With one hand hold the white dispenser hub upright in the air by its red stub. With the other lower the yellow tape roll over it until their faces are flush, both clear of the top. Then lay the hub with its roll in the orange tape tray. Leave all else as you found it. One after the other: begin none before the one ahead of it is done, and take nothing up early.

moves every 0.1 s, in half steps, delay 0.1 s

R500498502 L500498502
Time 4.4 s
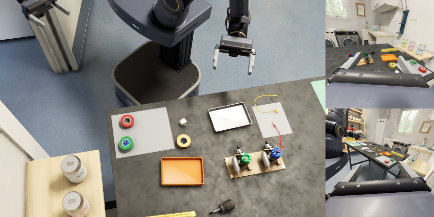C562 R403728470579507440442478422110e383667551 L563727410479507403402503522110e558647459

R502502502 L500502502
R502514502e500514500 L502514502e500516500
R502530502e500532500 L502530502e500532500
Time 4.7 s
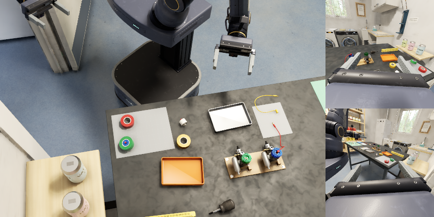C562 R403729470579507440442478421110e383668551 L563727410479507403402503522110e559648459

R500542502e500544500 L500542502e500544500
R500552502e496550498 L500552502e508552494
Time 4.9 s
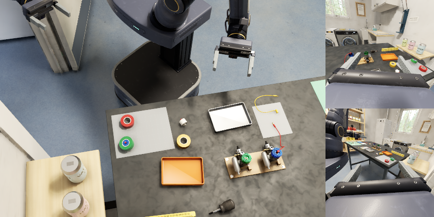C562 R403733470579507440442478421110e383672551 L563731410479507403402503522110e559652459

R500552502e496550498 L500552502e510552494
R500548502e498546498 L502548502e506548498
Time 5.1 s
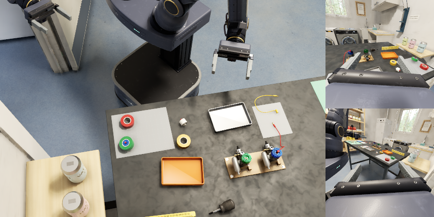C562 R403738470579507440442478421110e382677551 L563737410479507403402503522110e560658458

R500540502e502542500 L502540502e500542500
R502538502e502540500 L502538502e498540500
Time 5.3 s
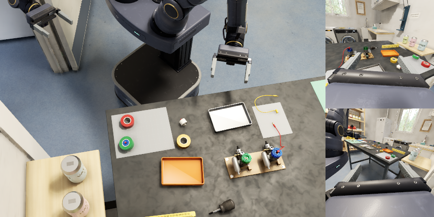C562 R403743470579507440442478421110e382682551 L563742410479507403402503522110e560663458

R502538502e500540502 L500538502e498540500
R502538502e500540502 L500538502e498540502
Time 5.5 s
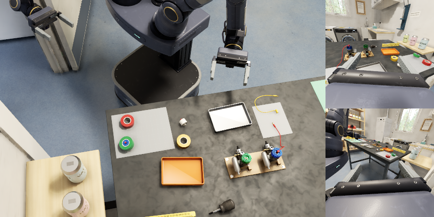C562 R403747470579507440442478421110e382686551 L564746410479507403402503522110e560667458

R500542502e500544500 L500542502e500544500
R500540502e502542500 L502540502e500542502
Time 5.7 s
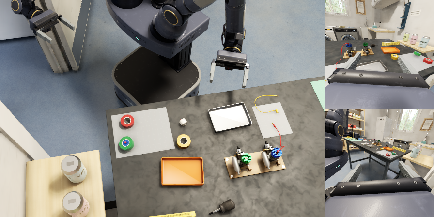C562 R403752470579507440442478421110e382690551 L563750410479507403402503522110e560671458

R500538502e502540500 L502540502e498540502
R502530502e504536504 L500530504e490534506
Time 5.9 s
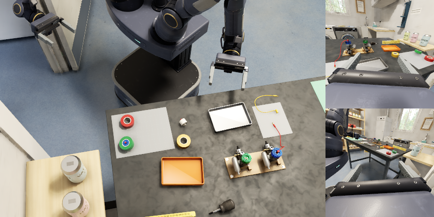C562 R403756470579507440442478421110e382695551 L564754410479507403402503522110e560675458

R502520502e504526504 L500520504e488524507
hold
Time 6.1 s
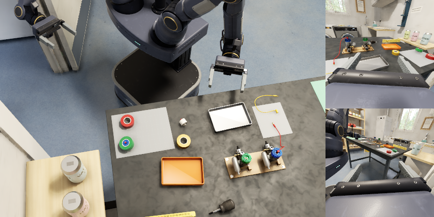C562 R403759470579507440442478421110e383698551 L563757410479507403402502522110e558678459

hold
hold
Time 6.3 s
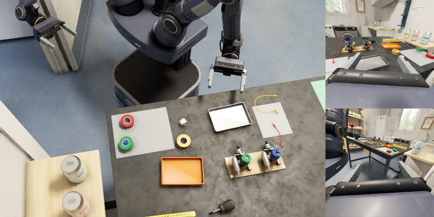C562 R403759470579507440442478422110e383698551 L563758410479507403402503522110e558678459

hold
hold
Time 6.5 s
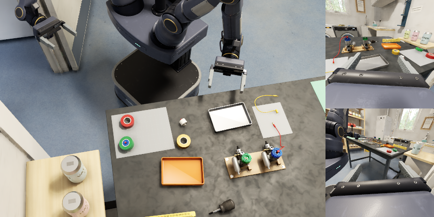C562 R403759470579507440442478421110e383698551 L563758410479507403402503522110e558678459

L498500498504498500460
L496502496508496500460
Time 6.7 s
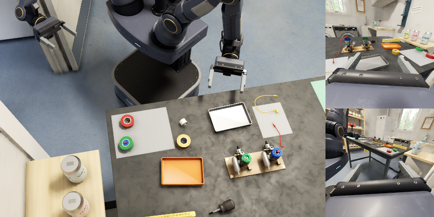C562 R403759470579507440442478421110e383698551 L563758410479508403402502521110e558678459

L490504492514492499460
L487508489522488499500
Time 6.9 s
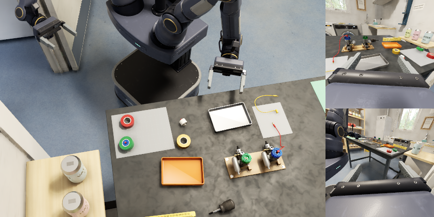C562 R403759470579507440442478422110e383698551 L562758409481512403402502519106e555675461

L481510485530486501460
L479512485534484500460
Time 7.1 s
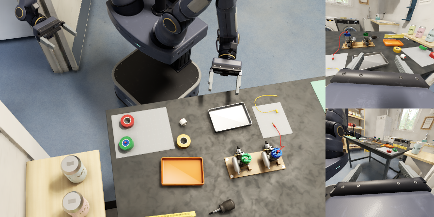C562 R403759470579507440442478422110e383698551 L561760407486522403401500514077e548671465

L479512483536482500460
L479510483536482500460
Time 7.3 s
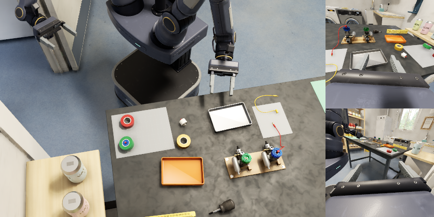C562 R403759470579507440442478422110e383698551 L558761405492534406400498508048e541667471

L479510485536482502466
L479512487536480504500
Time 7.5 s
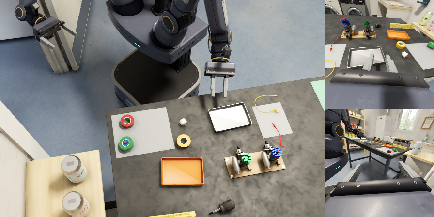C562 R403759470579507440442478422110e383698551 L556762403497545411400497502020e535664478

L477512487536480504500
R500500502 L475510487536482502500
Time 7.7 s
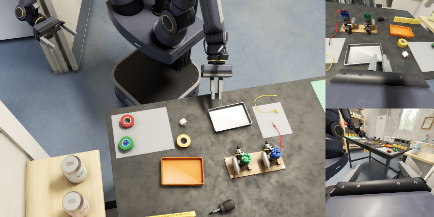C562 R403759470579507440442478422110e383698551 L554763401502556417400495494014e532663484

L469510487536482502500
L465508488536480502500
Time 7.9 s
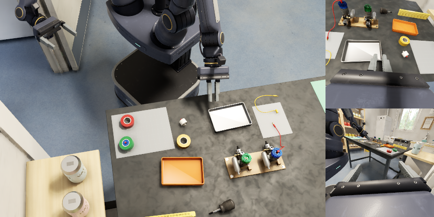C562 R403760470579507440442478421110e383698551 L550764400507566425401495487014e531663488

L463508488534480502500
L461508488534482504500
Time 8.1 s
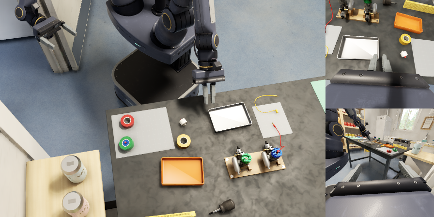C562 R403760470579507440442478422110e383698551 L546765398511575435402496479014e532663488

L461508488534482506500
L459508488536482508500
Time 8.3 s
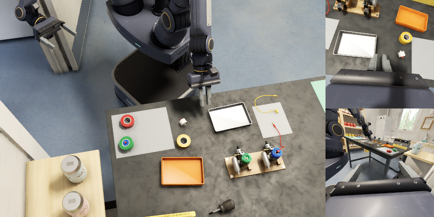C562 R403760470579507440442478422110e383698551 L542766397513582445404497473014e535663486

L459508490534482508500
L457508490535482510500
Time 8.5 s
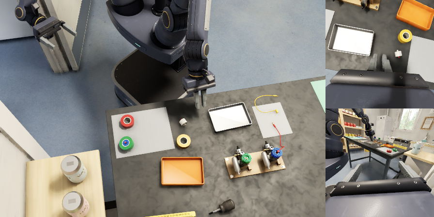C562 R403760470579507440442478422110e383698551 L538767395513589456406498466014e538664481

L455508488533482512500
L455510488533482512500
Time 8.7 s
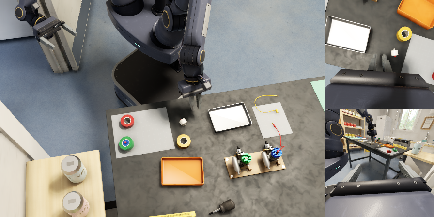C562 R403760470579507440442478422110e383698551 L533767394512594468409498460014e540666474

L455510488533482514500
L455510488533482514500
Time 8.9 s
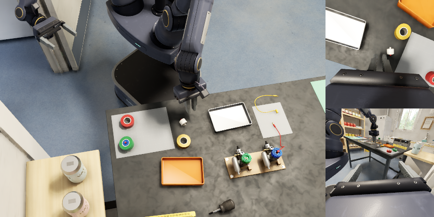C562 R403760470579507440442478422110e383698552 L528769392509598480411498454014e542668467

L459508490529484515500
L464506492525488513500
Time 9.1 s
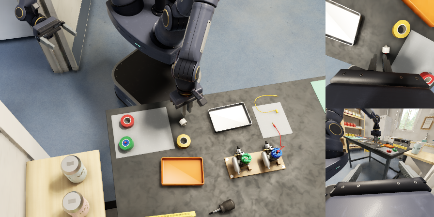C562 R403760470579507440442478422110e383698552 L524770391504600491415499448014e544671460

L476504495516492509500
L486502497510494506500
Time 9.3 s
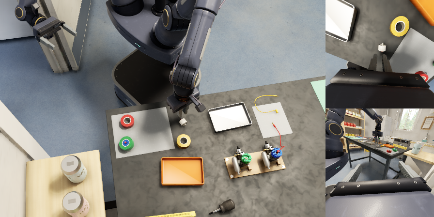C562 R403760470579507440442478422110e383698552 L521770390501600498416500445014e544674456

L494500500504496502500
hold
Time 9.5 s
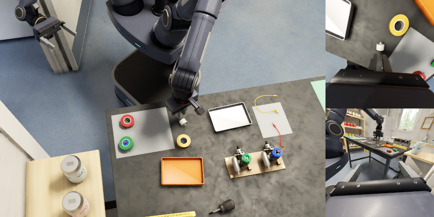C562 R403760470579507440442478422110e383698552 L520770390500600500417500444014e544674455

hold
hold
hold
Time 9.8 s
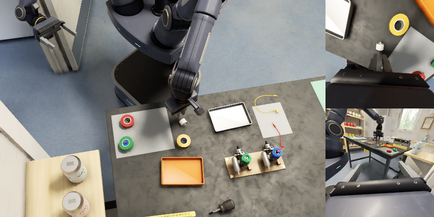C562 R403760470579507440442478421110e383698552 L520770390500600500417500444014e544674455

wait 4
L502496502
hold
hold
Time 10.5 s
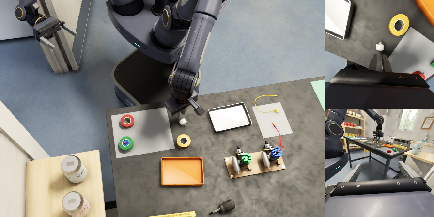C562 R403760470579507440442478421110e383698551 L520770390500600500417500444014e544674455

hold
L500504502
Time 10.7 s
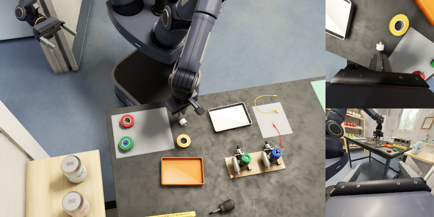C562 R403760470579507440442478421110e383698551 L520770390500600500417500444014e544674455

L500510502
L502520502
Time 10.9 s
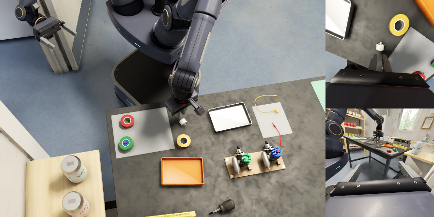C562 R403760470579507440442478421110e383698552 L520771390500600500417500444014e544674454

L502526502500502500500
L502530502
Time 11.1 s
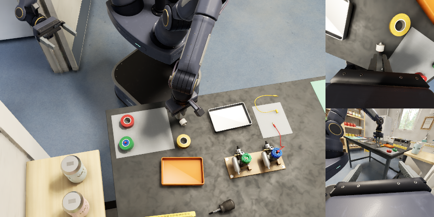C562 R403760470579507440442478421110e383698552 L521774390500600500417500444014e545675453

L502528500
L504518500
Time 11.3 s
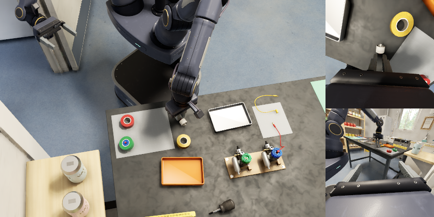C562 R403760470579507440442478421110e383698552 L521777390500600500417500445014e545676451

L504510498
L504504498
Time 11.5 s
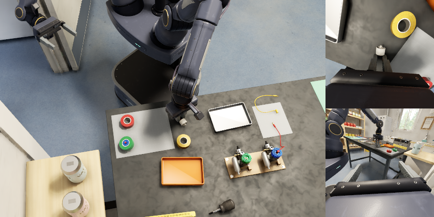C562 R403760470579507440442478421110e383698552 L521778390500600500417500445014e545677451

hold
L502500500
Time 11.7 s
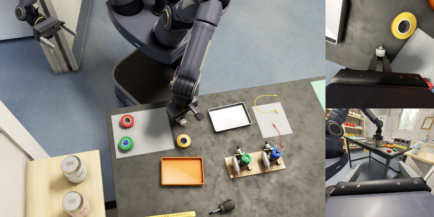C562 R403760470579507440442478421110e383698552 L521779389500600500417500445014e545677450

hold
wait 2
R502498502500500500464 L500498502500500500486
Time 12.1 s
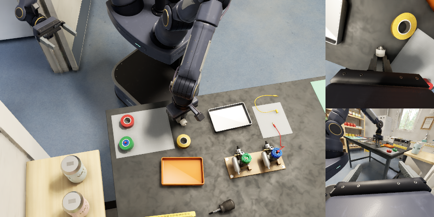C562 R403760470579507440442478421110e383698552 L521779389500600500417500445014e545677450

hold
hold
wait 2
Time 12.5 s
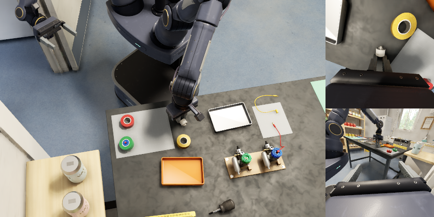C562 R403760470579507440442478421100e383698552 L521779389500600500417500445014e545677450

hold
hold
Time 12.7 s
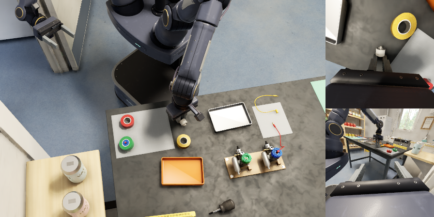C562 R403760470579507440442478421074e383698552 L521779389500600500417500445014e545677450

hold
hold
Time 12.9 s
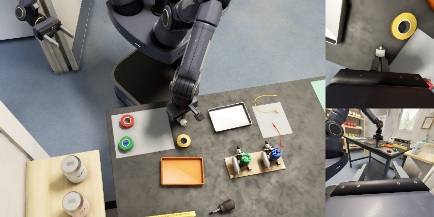C562 R403760470579507440442478421074e383698552 L521779389500600500417500445005e545677450

hold
L500494502
L500490502
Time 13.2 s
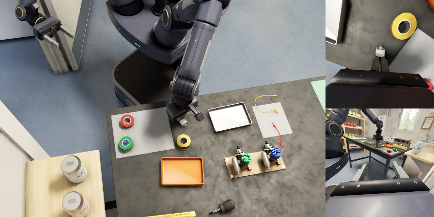C562 R403760470579507440442478421074e383698552 L521779389500600500417500445005e545677450

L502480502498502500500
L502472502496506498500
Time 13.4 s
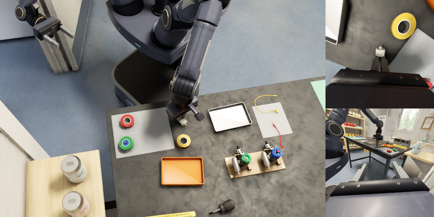C562 R403760470579507440442478421074e383698552 L521778389500600500417500445005e545676451

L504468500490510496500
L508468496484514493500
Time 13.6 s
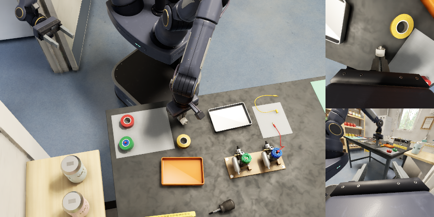C562 R404760470579507440442478421074e383698552 L521775389501600498415500447005e544675454

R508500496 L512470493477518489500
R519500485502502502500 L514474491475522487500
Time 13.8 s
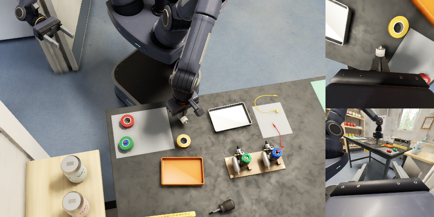C562 R404760470579507440442478421074e383698551 L522772388504600492413499452006e544673458

R539502468504504502500 L514476491471524487500
R558504451506508502500 L516476489471524489500
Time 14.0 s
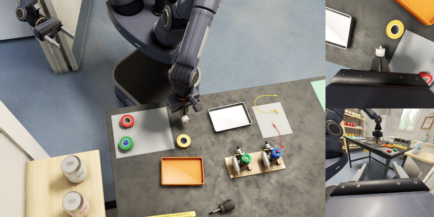C562 R406760468579508439442478422074e384697550 L524769387508598482409499459005e543670462

R575506438508510502500 L514476489469524489500
R585506432508510504500 L514476489470524491500
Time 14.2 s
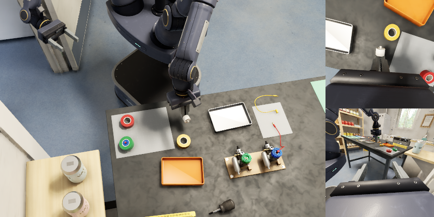C562 R413761462577510437439480423074e386696547 L525767386509595471406499467005e542669467

R585506430508510504500 L512476491470524493500
R587508428510512504500 L512474489470524493500
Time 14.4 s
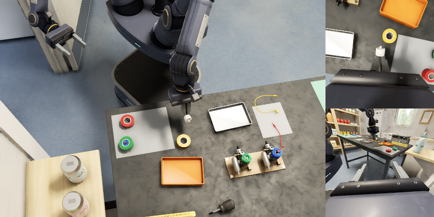C562 R422761455575513435437481424074e387695543 L526765385509591460403499475005e541667471

R587506426510512504500 L510476490468524496500
R587504428510512504500 L510478492468524498500
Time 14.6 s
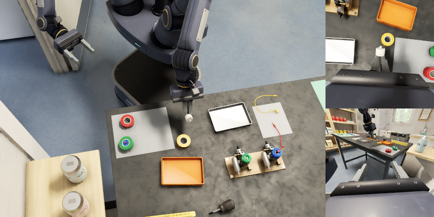C562 R431762447572516432434483426074e390695538 L527762384508586450401499484005e540666476

R587502428510512504500 L510478492468524500500
R587498428510512504500 L508478492468524500500
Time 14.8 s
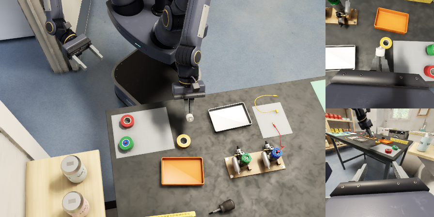C562 R440763439569519430432485428074e392695532 L528760383503580440400499493005e539665479

R585492428508512504500e537498442 L508478492468524500500
R585486428508514502500 L508478494470524501500e499498512
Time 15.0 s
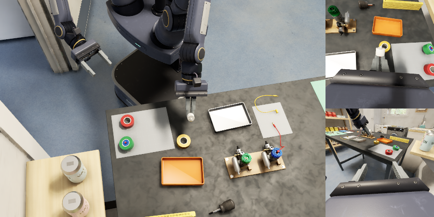C562 R449763432566522429429487430074e396695527 L529758382498573431400499502005e537664481

R587484426508514502500 L508476494468526504500e506500506
R587484426508514502500 L506478492468526506500e506502496
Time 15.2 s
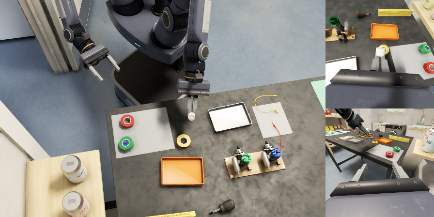C562 R458761425563525426426489434074e400695521 L530756381492565424401499510005e538664482

R583484428508514502500 L506478494470524507500
R585484426508514500500 L506476496468524508500
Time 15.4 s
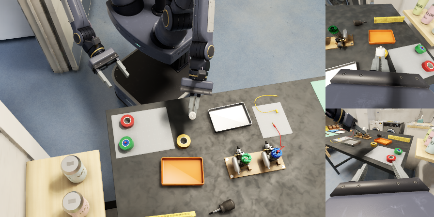C562 R467760417559528424423490437074e406695515 L530754380483556419402499520005e538664481

R583486428508514500500 L506476498468524510500
R585494426508514500500 L506478498470524509500
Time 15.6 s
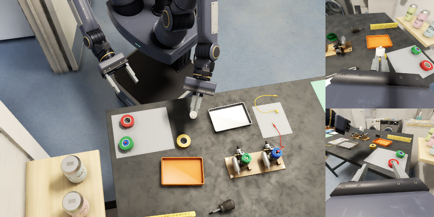C562 R475759410556530423421492440074e414695509 L531752379475546415404499528005e539665478

R585502426508514502500 L504476498471524511500
R585512426506514500500 L504476498471524513500
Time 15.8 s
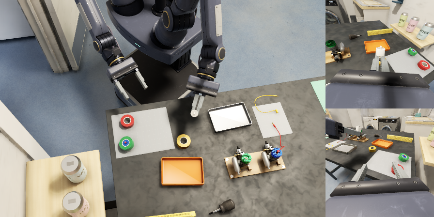C562 R484759402552533421418494443074e425695503 L531750379466537413407499536005e540666474

R583518426506516500500 L504474498471526515500
R581522428506516500500 L506474500471526515500
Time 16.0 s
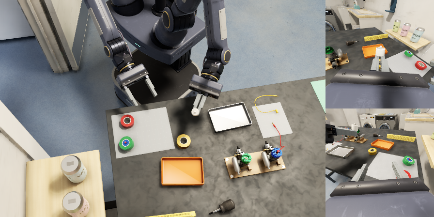C562 R493761395549535420416495447074e437696498 L532748378458526413410499544005e542668469

R585522428508516500500 L506476502473524515500
R583522428508514500500e624554464 L504478502477520515500
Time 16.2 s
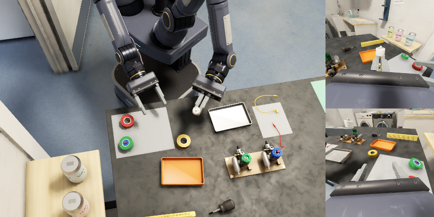C562 R502764388544537419413497451074e449700494 L533745378448515416415499552005e545670464

R579520430506514500500 L502482500481516511500
R571516439504512500500 L502488502486512509500
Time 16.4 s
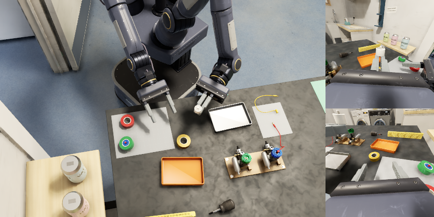C562 R510766380541540418411499455074e460707491 L533743378442506418418499558005e547673460

R556512451504510500500 L502492504492506504500
R533506468502508500500
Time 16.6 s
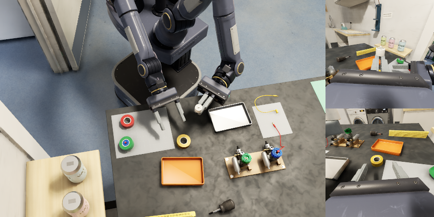C562 R518769374538542417409500458074e466714488 L533742378439501420420500561005e548674458

R517502483
R506498494
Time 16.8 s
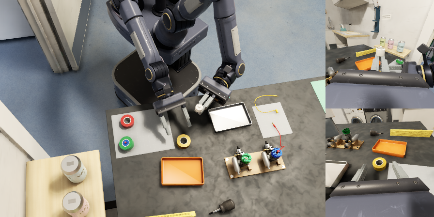C562 R521770372536543417408500460074e468718487 L533742378439500421421500561005e548674458

hold
hold
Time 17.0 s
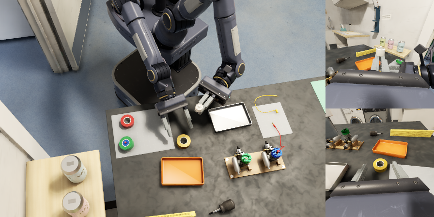C562 R521770371535543417408500461074e468718487 L533742378439500421421500561005e548674458

R500496502
hold
hold
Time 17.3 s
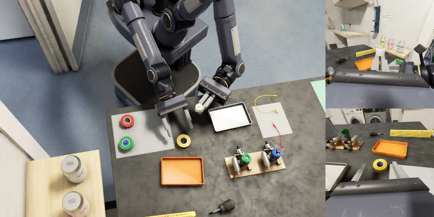C562 R521769371535542417408500461074e468718487 L533742378439501421421500561005e548674458

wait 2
R500496506
hold
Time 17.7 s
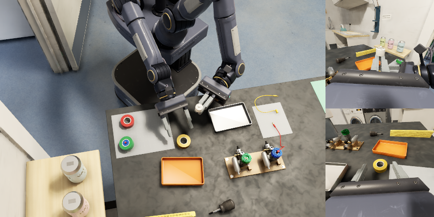C562 R521769371535542417408500461074e469718487 L533742378439501421421500561005e548674458

R500496504
hold
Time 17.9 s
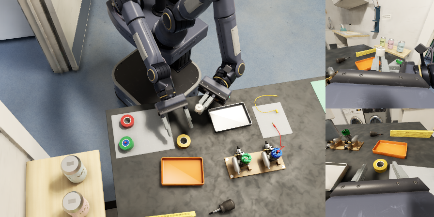C562 R521769371535542417408500461074e469718487 L533742378439501421421500561005e548674458

hold
R502502498
R506508492 L500498502
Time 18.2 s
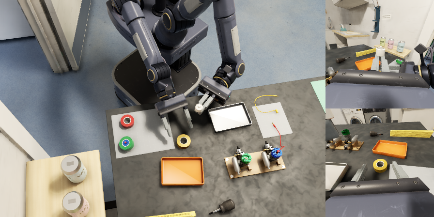C562 R521769371536542417408500461074e469719487 L533742378439501421421500561005e548674458

R509520484
R511528475
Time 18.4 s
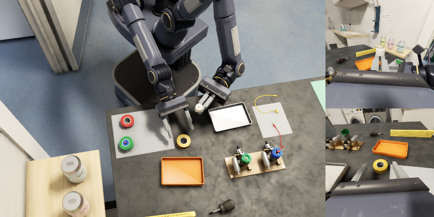C562 R523771369536542417408500461074e469723485 L533742378439501421421500561005e548674458

R509528476
R507522480
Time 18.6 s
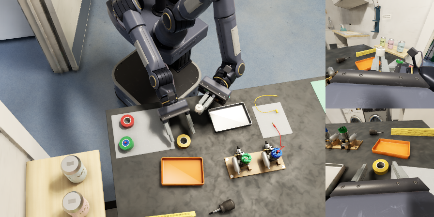C562 R523775366535543417408500461074e469731484 L533742378439501421421500561005e548674458

R505512488
R504508494
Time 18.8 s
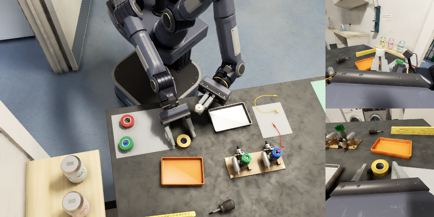C562 R524777364535543417408500461074e470737483 L533742378439501421421500561005e548674458

hold
hold
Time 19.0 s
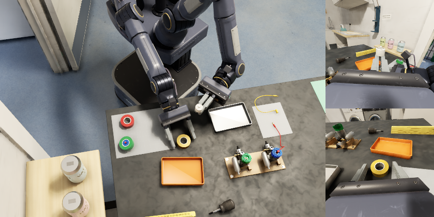C562 R524777364535542417408500461074e471738483 L533742378439501421421500561005e548674458

hold
R500498504500500498460
R500498504500500498460
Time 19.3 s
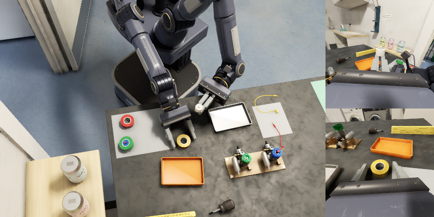C562 R524777364536542417408500461074e471738483 L533742378439501421421500561005e548674458

R498498504500500500460
hold
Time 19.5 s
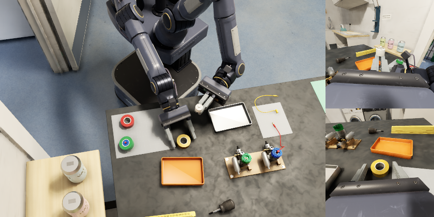C562 R524777364536542417408500461073e471738483 L533742378439501421421500561005e548674458

hold
R500498504500500500460
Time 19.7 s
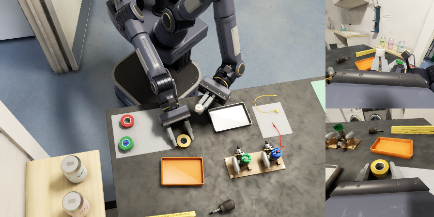C562 R524777364536542417408500461052e471738483 L533742378439501421421500561005e548674458

R500498504500500500490
R500498504500500500490
R500496504500500500490
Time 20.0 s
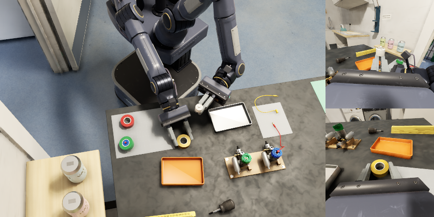C562 R524777364536542417408500461051e471738483 L533742378439501421421500561005e548674458

R500490504
R500480504
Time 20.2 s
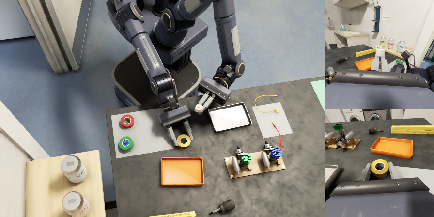C562 R524777364536543417408500461051e471738483 L533742378439501421421500561005e548674458

R496462508498498500500
R491444514500494500500
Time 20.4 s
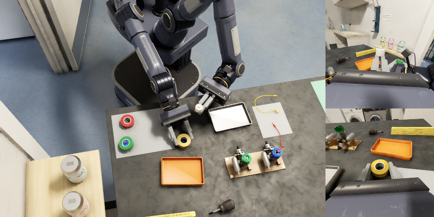C562 R524774364536542417408500460051e470735483 L533742378439501421421500561005e548674458

R477426523500486500500 L496500504500502500500
R468414534500478500500 L490504506500504500500
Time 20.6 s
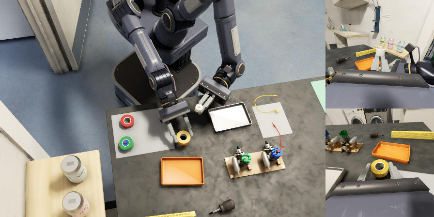C562 R522767366539542418410500457051e465729483 L533742378439501421421500561005e548674458

R460406544500472500500 L475514513498512500500
R460404550500468498500 L461526520498518500500
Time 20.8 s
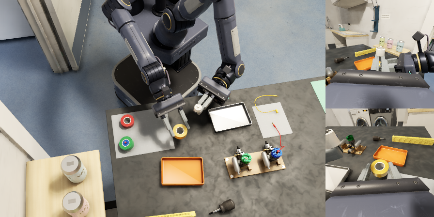C562 R518757370546542422414500449051e453722484 L531744379436500423423501564005e548675457

R462406550500468498500 L451536524500522502500
R470412547500470500500 L447540527500524500500
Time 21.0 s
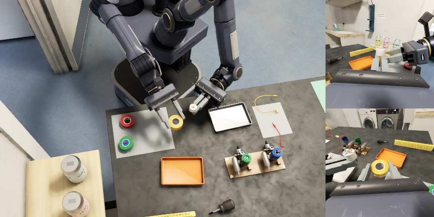C562 R514748374555542428420500440051e443719485 L526748381431500428428500569005e550677453

R492434542500476500500 L457530522500520500500
R514454539500482500500 L471520515500516500500
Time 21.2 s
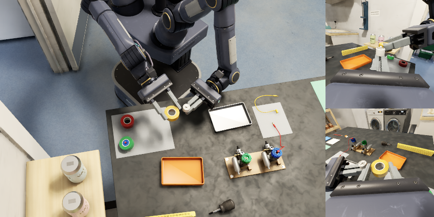C562 R512741378561542433426500433051e437718486 L521751383425500433433500575005e551679450

R535480530 L486508509
R547496524500496500500 L496500504
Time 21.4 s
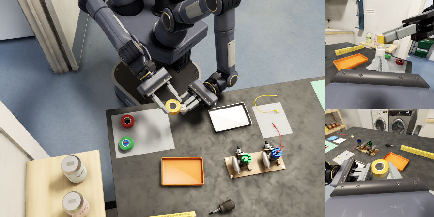C562 R515738381563542435428500430051e437717487 L519753384423500436436500577005e551680449

R543508518
R527510513
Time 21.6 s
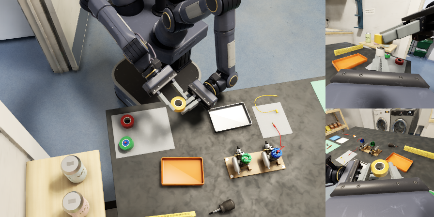C562 R520739383564543436429500430051e439716487 L519753384423500436436500577005e551680449

R512508507
R504506504
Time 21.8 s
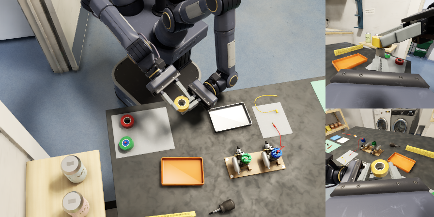C562 R522740384564542436429500430051e440716487 L519753384423500436436500577005e551680449

hold
R500500502
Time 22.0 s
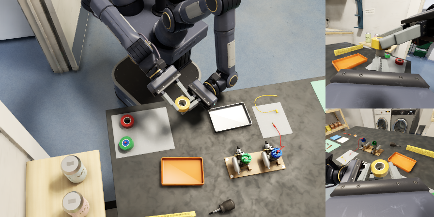C562 R522741384564542436429500430051e440716486 L519753384423500436436500577005e551680449

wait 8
R498500502
R498504500
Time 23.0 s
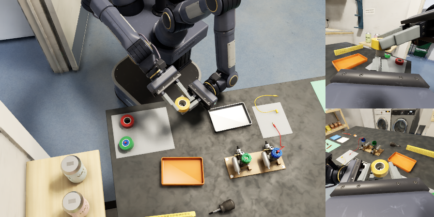C562 R522741384564542436429500430051e440716486 L519753384423500436436500577005e551680449

R498506500
R500506502
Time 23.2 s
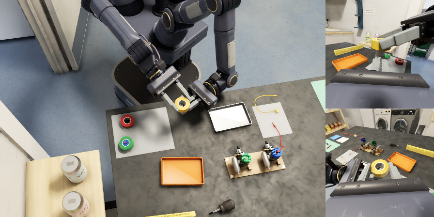C562 R522742383564542436429500430051e440717486 L519753384423500436436500577005e551680449

R500506504
R500506504
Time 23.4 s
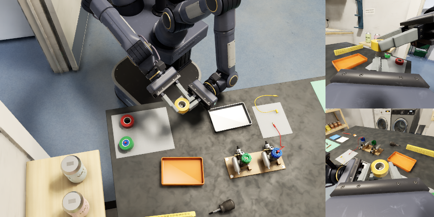C562 R522742383564542436429500430051e440717486 L519753384423500436436500577005e551680449

R500504502
hold
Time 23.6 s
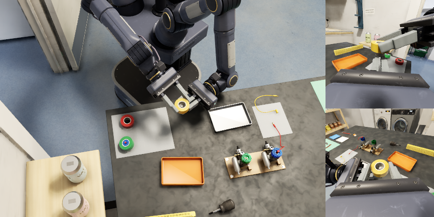C562 R522743383564542436429500430051e439718486 L519753384423500436436500577005e551680449

hold
hold
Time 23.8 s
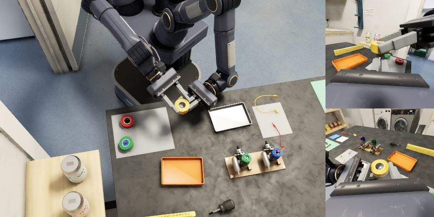C562 R522743383564542436429501430051e440718486 L519753384423500436436500577005e551680449

R500502504
R500506504
R500510504
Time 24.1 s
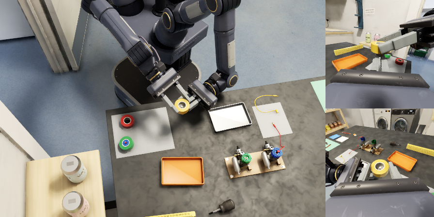C562 R522744383564542436429500430051e439718486 L519753384423500436436500577005e551680449

R500514504
R500518502
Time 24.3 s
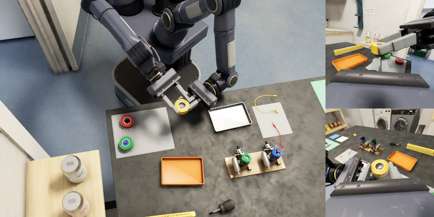C562 R522745383564542436429500430051e439719486 L519753384423500436436500577005e551680449

R500516502
R498516502
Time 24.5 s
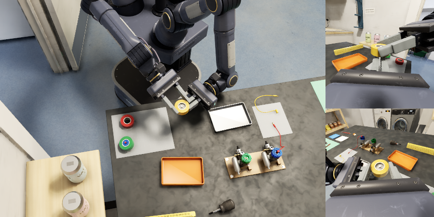C562 R522746383564542436429501430051e439719485 L519753384423501436436500577005e551680449

hold
hold
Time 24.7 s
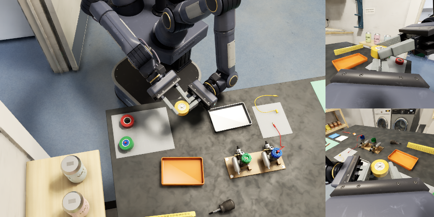C562 R522747383564542436429501430051e438720485 L519753384423500436436500577005e551680449

R500504502
R500502502
R500500502
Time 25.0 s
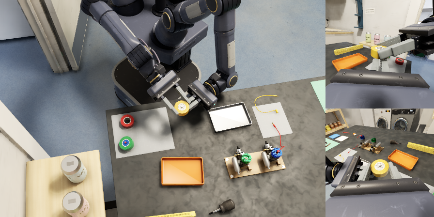C562 R522747383564542436429501430051e439720485 L519753384423500436436500577005e551680449

R498500502
hold
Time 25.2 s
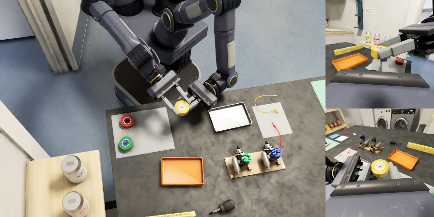C562 R522747383564542436429501430051e439719485 L519753384423500436436500577005e551680449

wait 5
R500500502500500500519
hold
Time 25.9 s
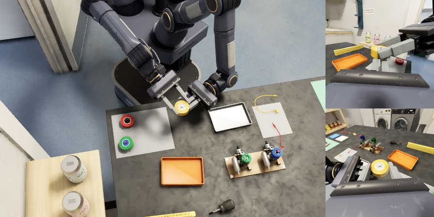C562 R522747383564542436429501430051e439720485 L519753384423500436436500577005e551680449

hold
hold
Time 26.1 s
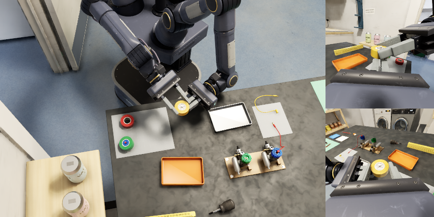C562 R522747383564542436429501430057e439720485 L519753384423500436436500577005e551680449

hold
hold
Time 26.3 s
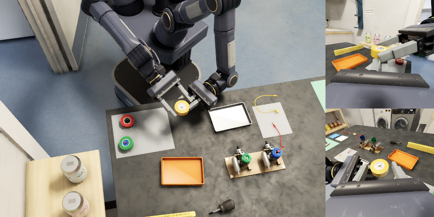C562 R522747383564542436429501430070e439720485 L519752384423500436436500577005e551680449

R496496506
R492494510
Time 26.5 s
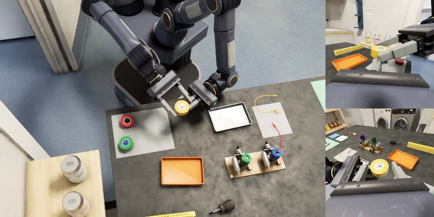C562 R522747384564542436429501430070e438720485 L519752384423500436436500577005e551680449

R483488519
R475482531498500502500
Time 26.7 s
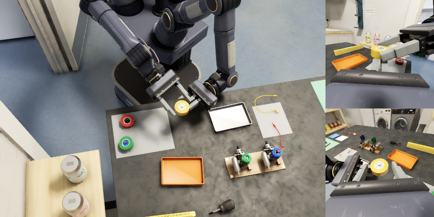C562 R520746385564542436429501430070e436718486 L519753384423500436436500577005e551680449

R468476538 L500500498500500498500
R466476540 L500500490504498496500
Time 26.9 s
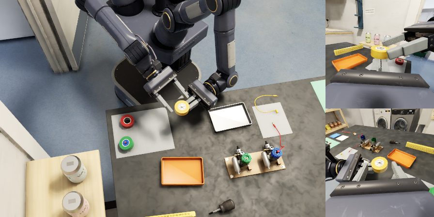C562 R517744388564542435429500430070e432714489 L519753384423500436436500577005e551680449

R472480533 L499504474508498490500
R479484525 L498506458513498483500
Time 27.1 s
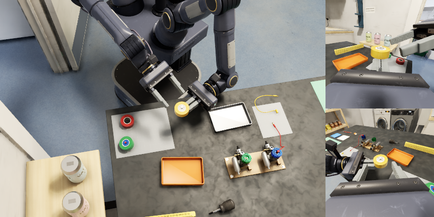C562 R513742392564542435429500430070e428711491 L519753381424504436436500577005e550680449

R491492514 L499510442517498479500
R496494508 L501510430521496475500
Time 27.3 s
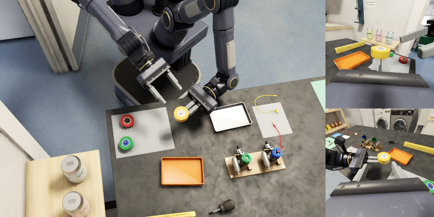C562 R512741393564542435429500430070e426710493 L519754375424514436435500576005e549679450

L500512426523494473500
L500512422525494471500
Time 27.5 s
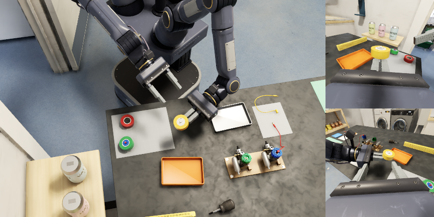C562 R512741393564542435429500430070e426710493 L519756367427526437434500575005e547678450

L500514424525494471500
L502518424525494471500
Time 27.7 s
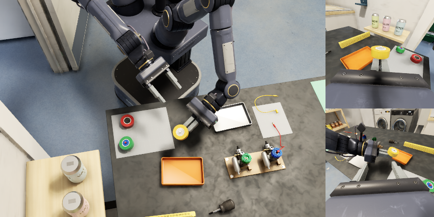C562 R512741393564542435429500430070e426710493 L519758359431539438433500574005e545679448

L502522424525494471500
L502526424525494473500
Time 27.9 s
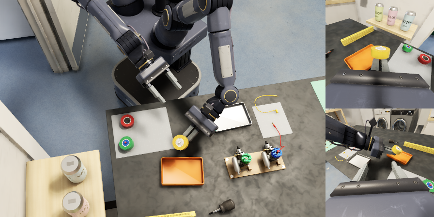C562 R512741393564542435429500430070e426710493 L520760351437551441432500573005e543680445

L503524430523494475500
L503522440519494477500
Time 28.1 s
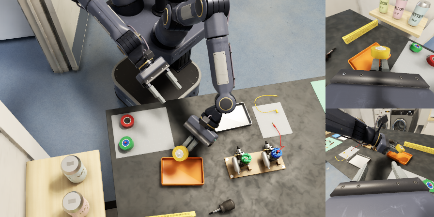C562 R512741393564542435429500430070e426710493 L520763343443561445431500572005e541683439

L502516456513496483500
L501512472509498488500
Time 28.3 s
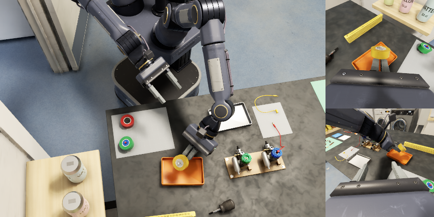C562 R512741393564542435429500430070e426710493 L520765338448568448430500571005e538686435

L501506486506498494500
hold
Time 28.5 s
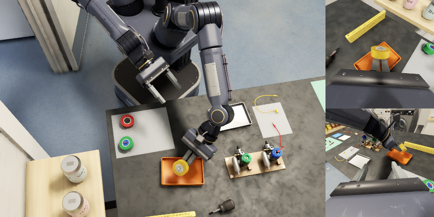C562 R512741393564542435429500430070e426710493 L520766336450570449429500571005e536687434

hold
hold
hold
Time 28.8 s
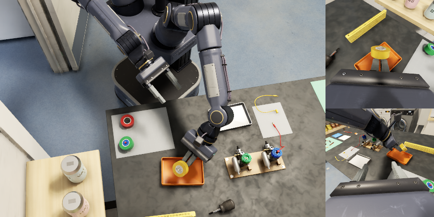C562 R512741393564542435429500430070e426710493 L520766336450570449429500570005e536688434

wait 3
L498502502500504500500
L498506502500510500500
L496516500500520500500
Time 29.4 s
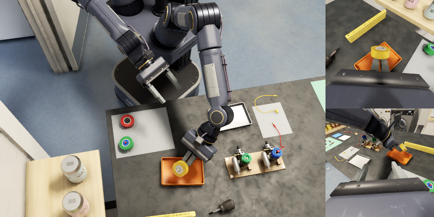C562 R512741393564542435429500430070e426710493 L520767336449571451430500572005e536689433

L496522500500524500500
L496530500500522500500
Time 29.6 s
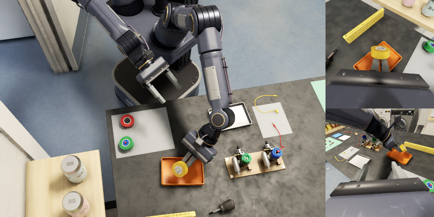C562 R512741393564542435429500430070e426710493 L520769335446571455436500577005e537692430

L496532500500516500500
L498530502500510500500
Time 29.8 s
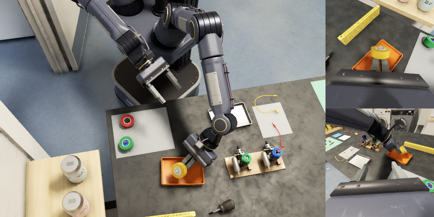C562 R512741393564542435429500430070e426710493 L519772335443571459442500581005e538695427

L498522502
L500512502
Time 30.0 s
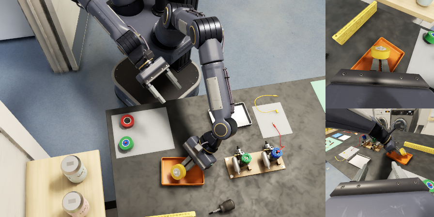C562 R512741393564542435429500430070e426710493 L519775335441571461444500583005e538697426

L500506502
hold
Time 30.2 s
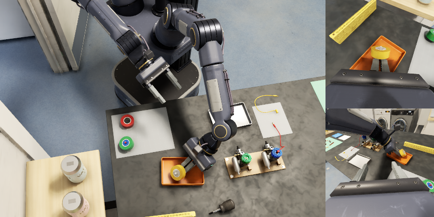C562 R512741393564542435429500430070e426710493 L519777335441571461444500583005e538697426

hold
hold
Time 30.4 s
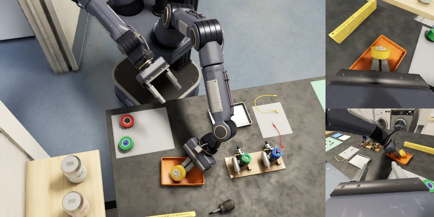C562 R512741393564542435429500430070e426710493 L519777335441571461444500583005e538698426

hold
hold
L498496504
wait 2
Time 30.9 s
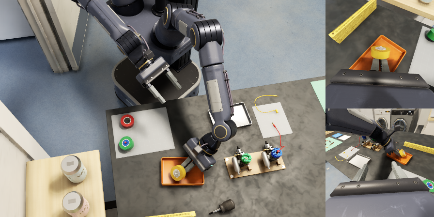C562 R512741393564542435429500430070e426710493 L519777335441571461444500583005e538697426

L500496502
hold
L500496502500500500521
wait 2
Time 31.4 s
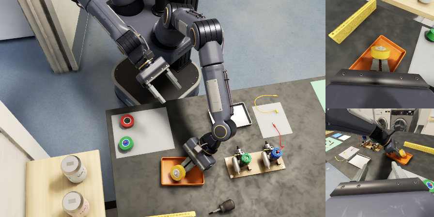C562 R512741393564542435429500430070e426710493 L519777335441571461444500583005e538697426

hold
hold
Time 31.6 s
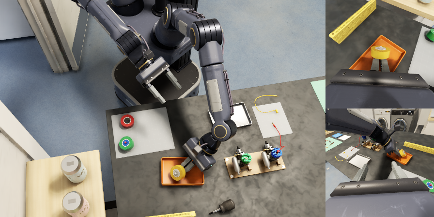C562 R512741393564542435429500430070e426710493 L519777335441571461444500583014e538697426

hold
L500498504
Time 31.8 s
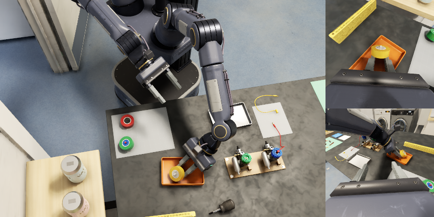C562 R512741393564542435429500430070e426710493 L519777335441571461444500583026e538697426

L502498506
L506498508
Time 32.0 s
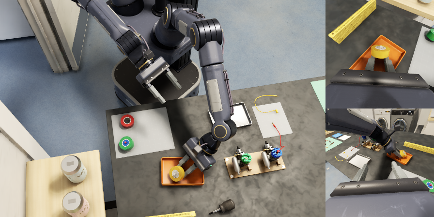C562 R512741393564542435429500430070e426710493 L519777335441571461444500583026e538697426

L514496509
L521496513
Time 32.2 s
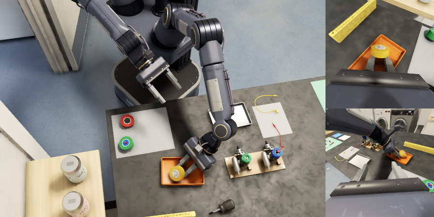C562 R512741393564542435429500430070e426710493 L520777336441571461444500583026e539697426

L523496517
L523496519
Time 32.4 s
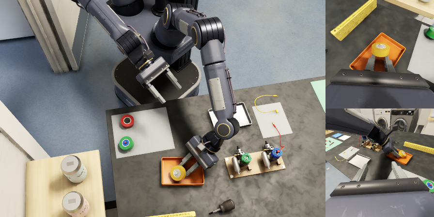C562 R512741393564542435429500430070e426710493 L523777337441571461444500583026e540696427

L525488519
L529476519498500500500
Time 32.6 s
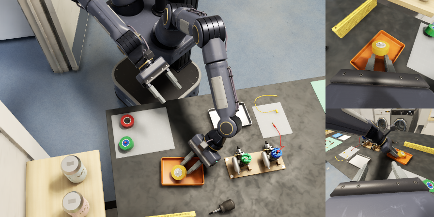C562 R512741393564542435429500430070e426710493 L525776339441571461444500583026e541695428

L529454523498500502500
L531430525496500506500
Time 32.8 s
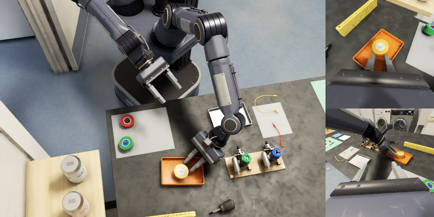C562 R512741393564542435429500430070e426710493 L528772341441570460444500583026e542693431

L535412524494500508500
L535408524494500508500
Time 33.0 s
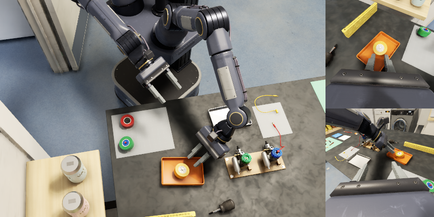C562 R512741393564542435429500430070e426710493 L532764343439568459444500583026e544689434

L525426519494500508500
L517452513
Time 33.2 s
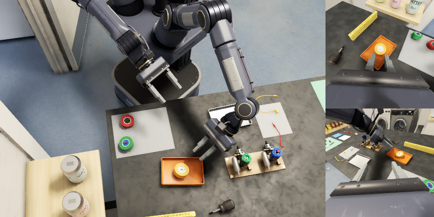C562 R512741393564542435429500430070e426710493 L534755345437565457444500583026e545686438

L508476508
hold
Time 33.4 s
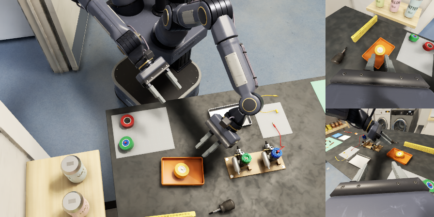C562 R512741393564542435429500430070e426710493 L535753346437565457444500583026e545685439

hold
hold
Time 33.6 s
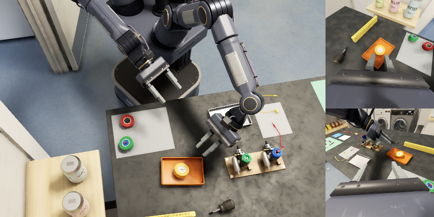C562 R512741393564542435429500430070e426710493 L535753346437565457444500583026e545685439

hold
hold
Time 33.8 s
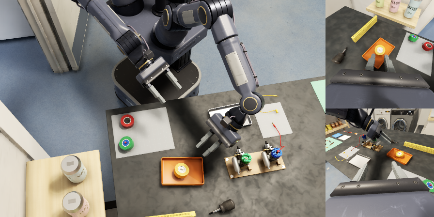C562 R512741393564542435429500430070e426710493 L536753346437565457444500583026e545685439

hold
hold
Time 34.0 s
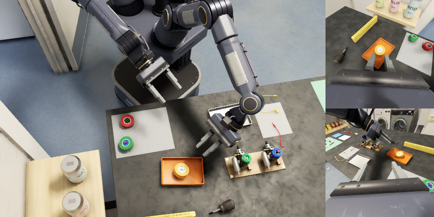C562 R512741393564542435429500430070e426710493 L536753346437565457444500583026e545685439

hold
hold
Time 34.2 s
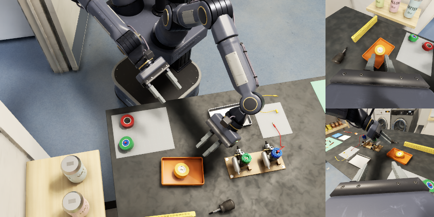C562 R512741393564542435429500430070e426710493 L535753346437565457444500583026e545685439

hold
hold
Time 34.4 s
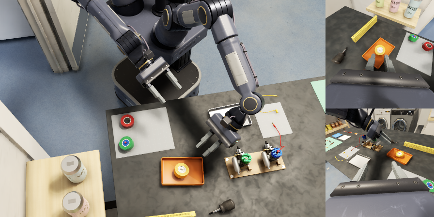C562 R512741393564542435429500430070e426710493 L535753346437565457444500583026e545685439

done
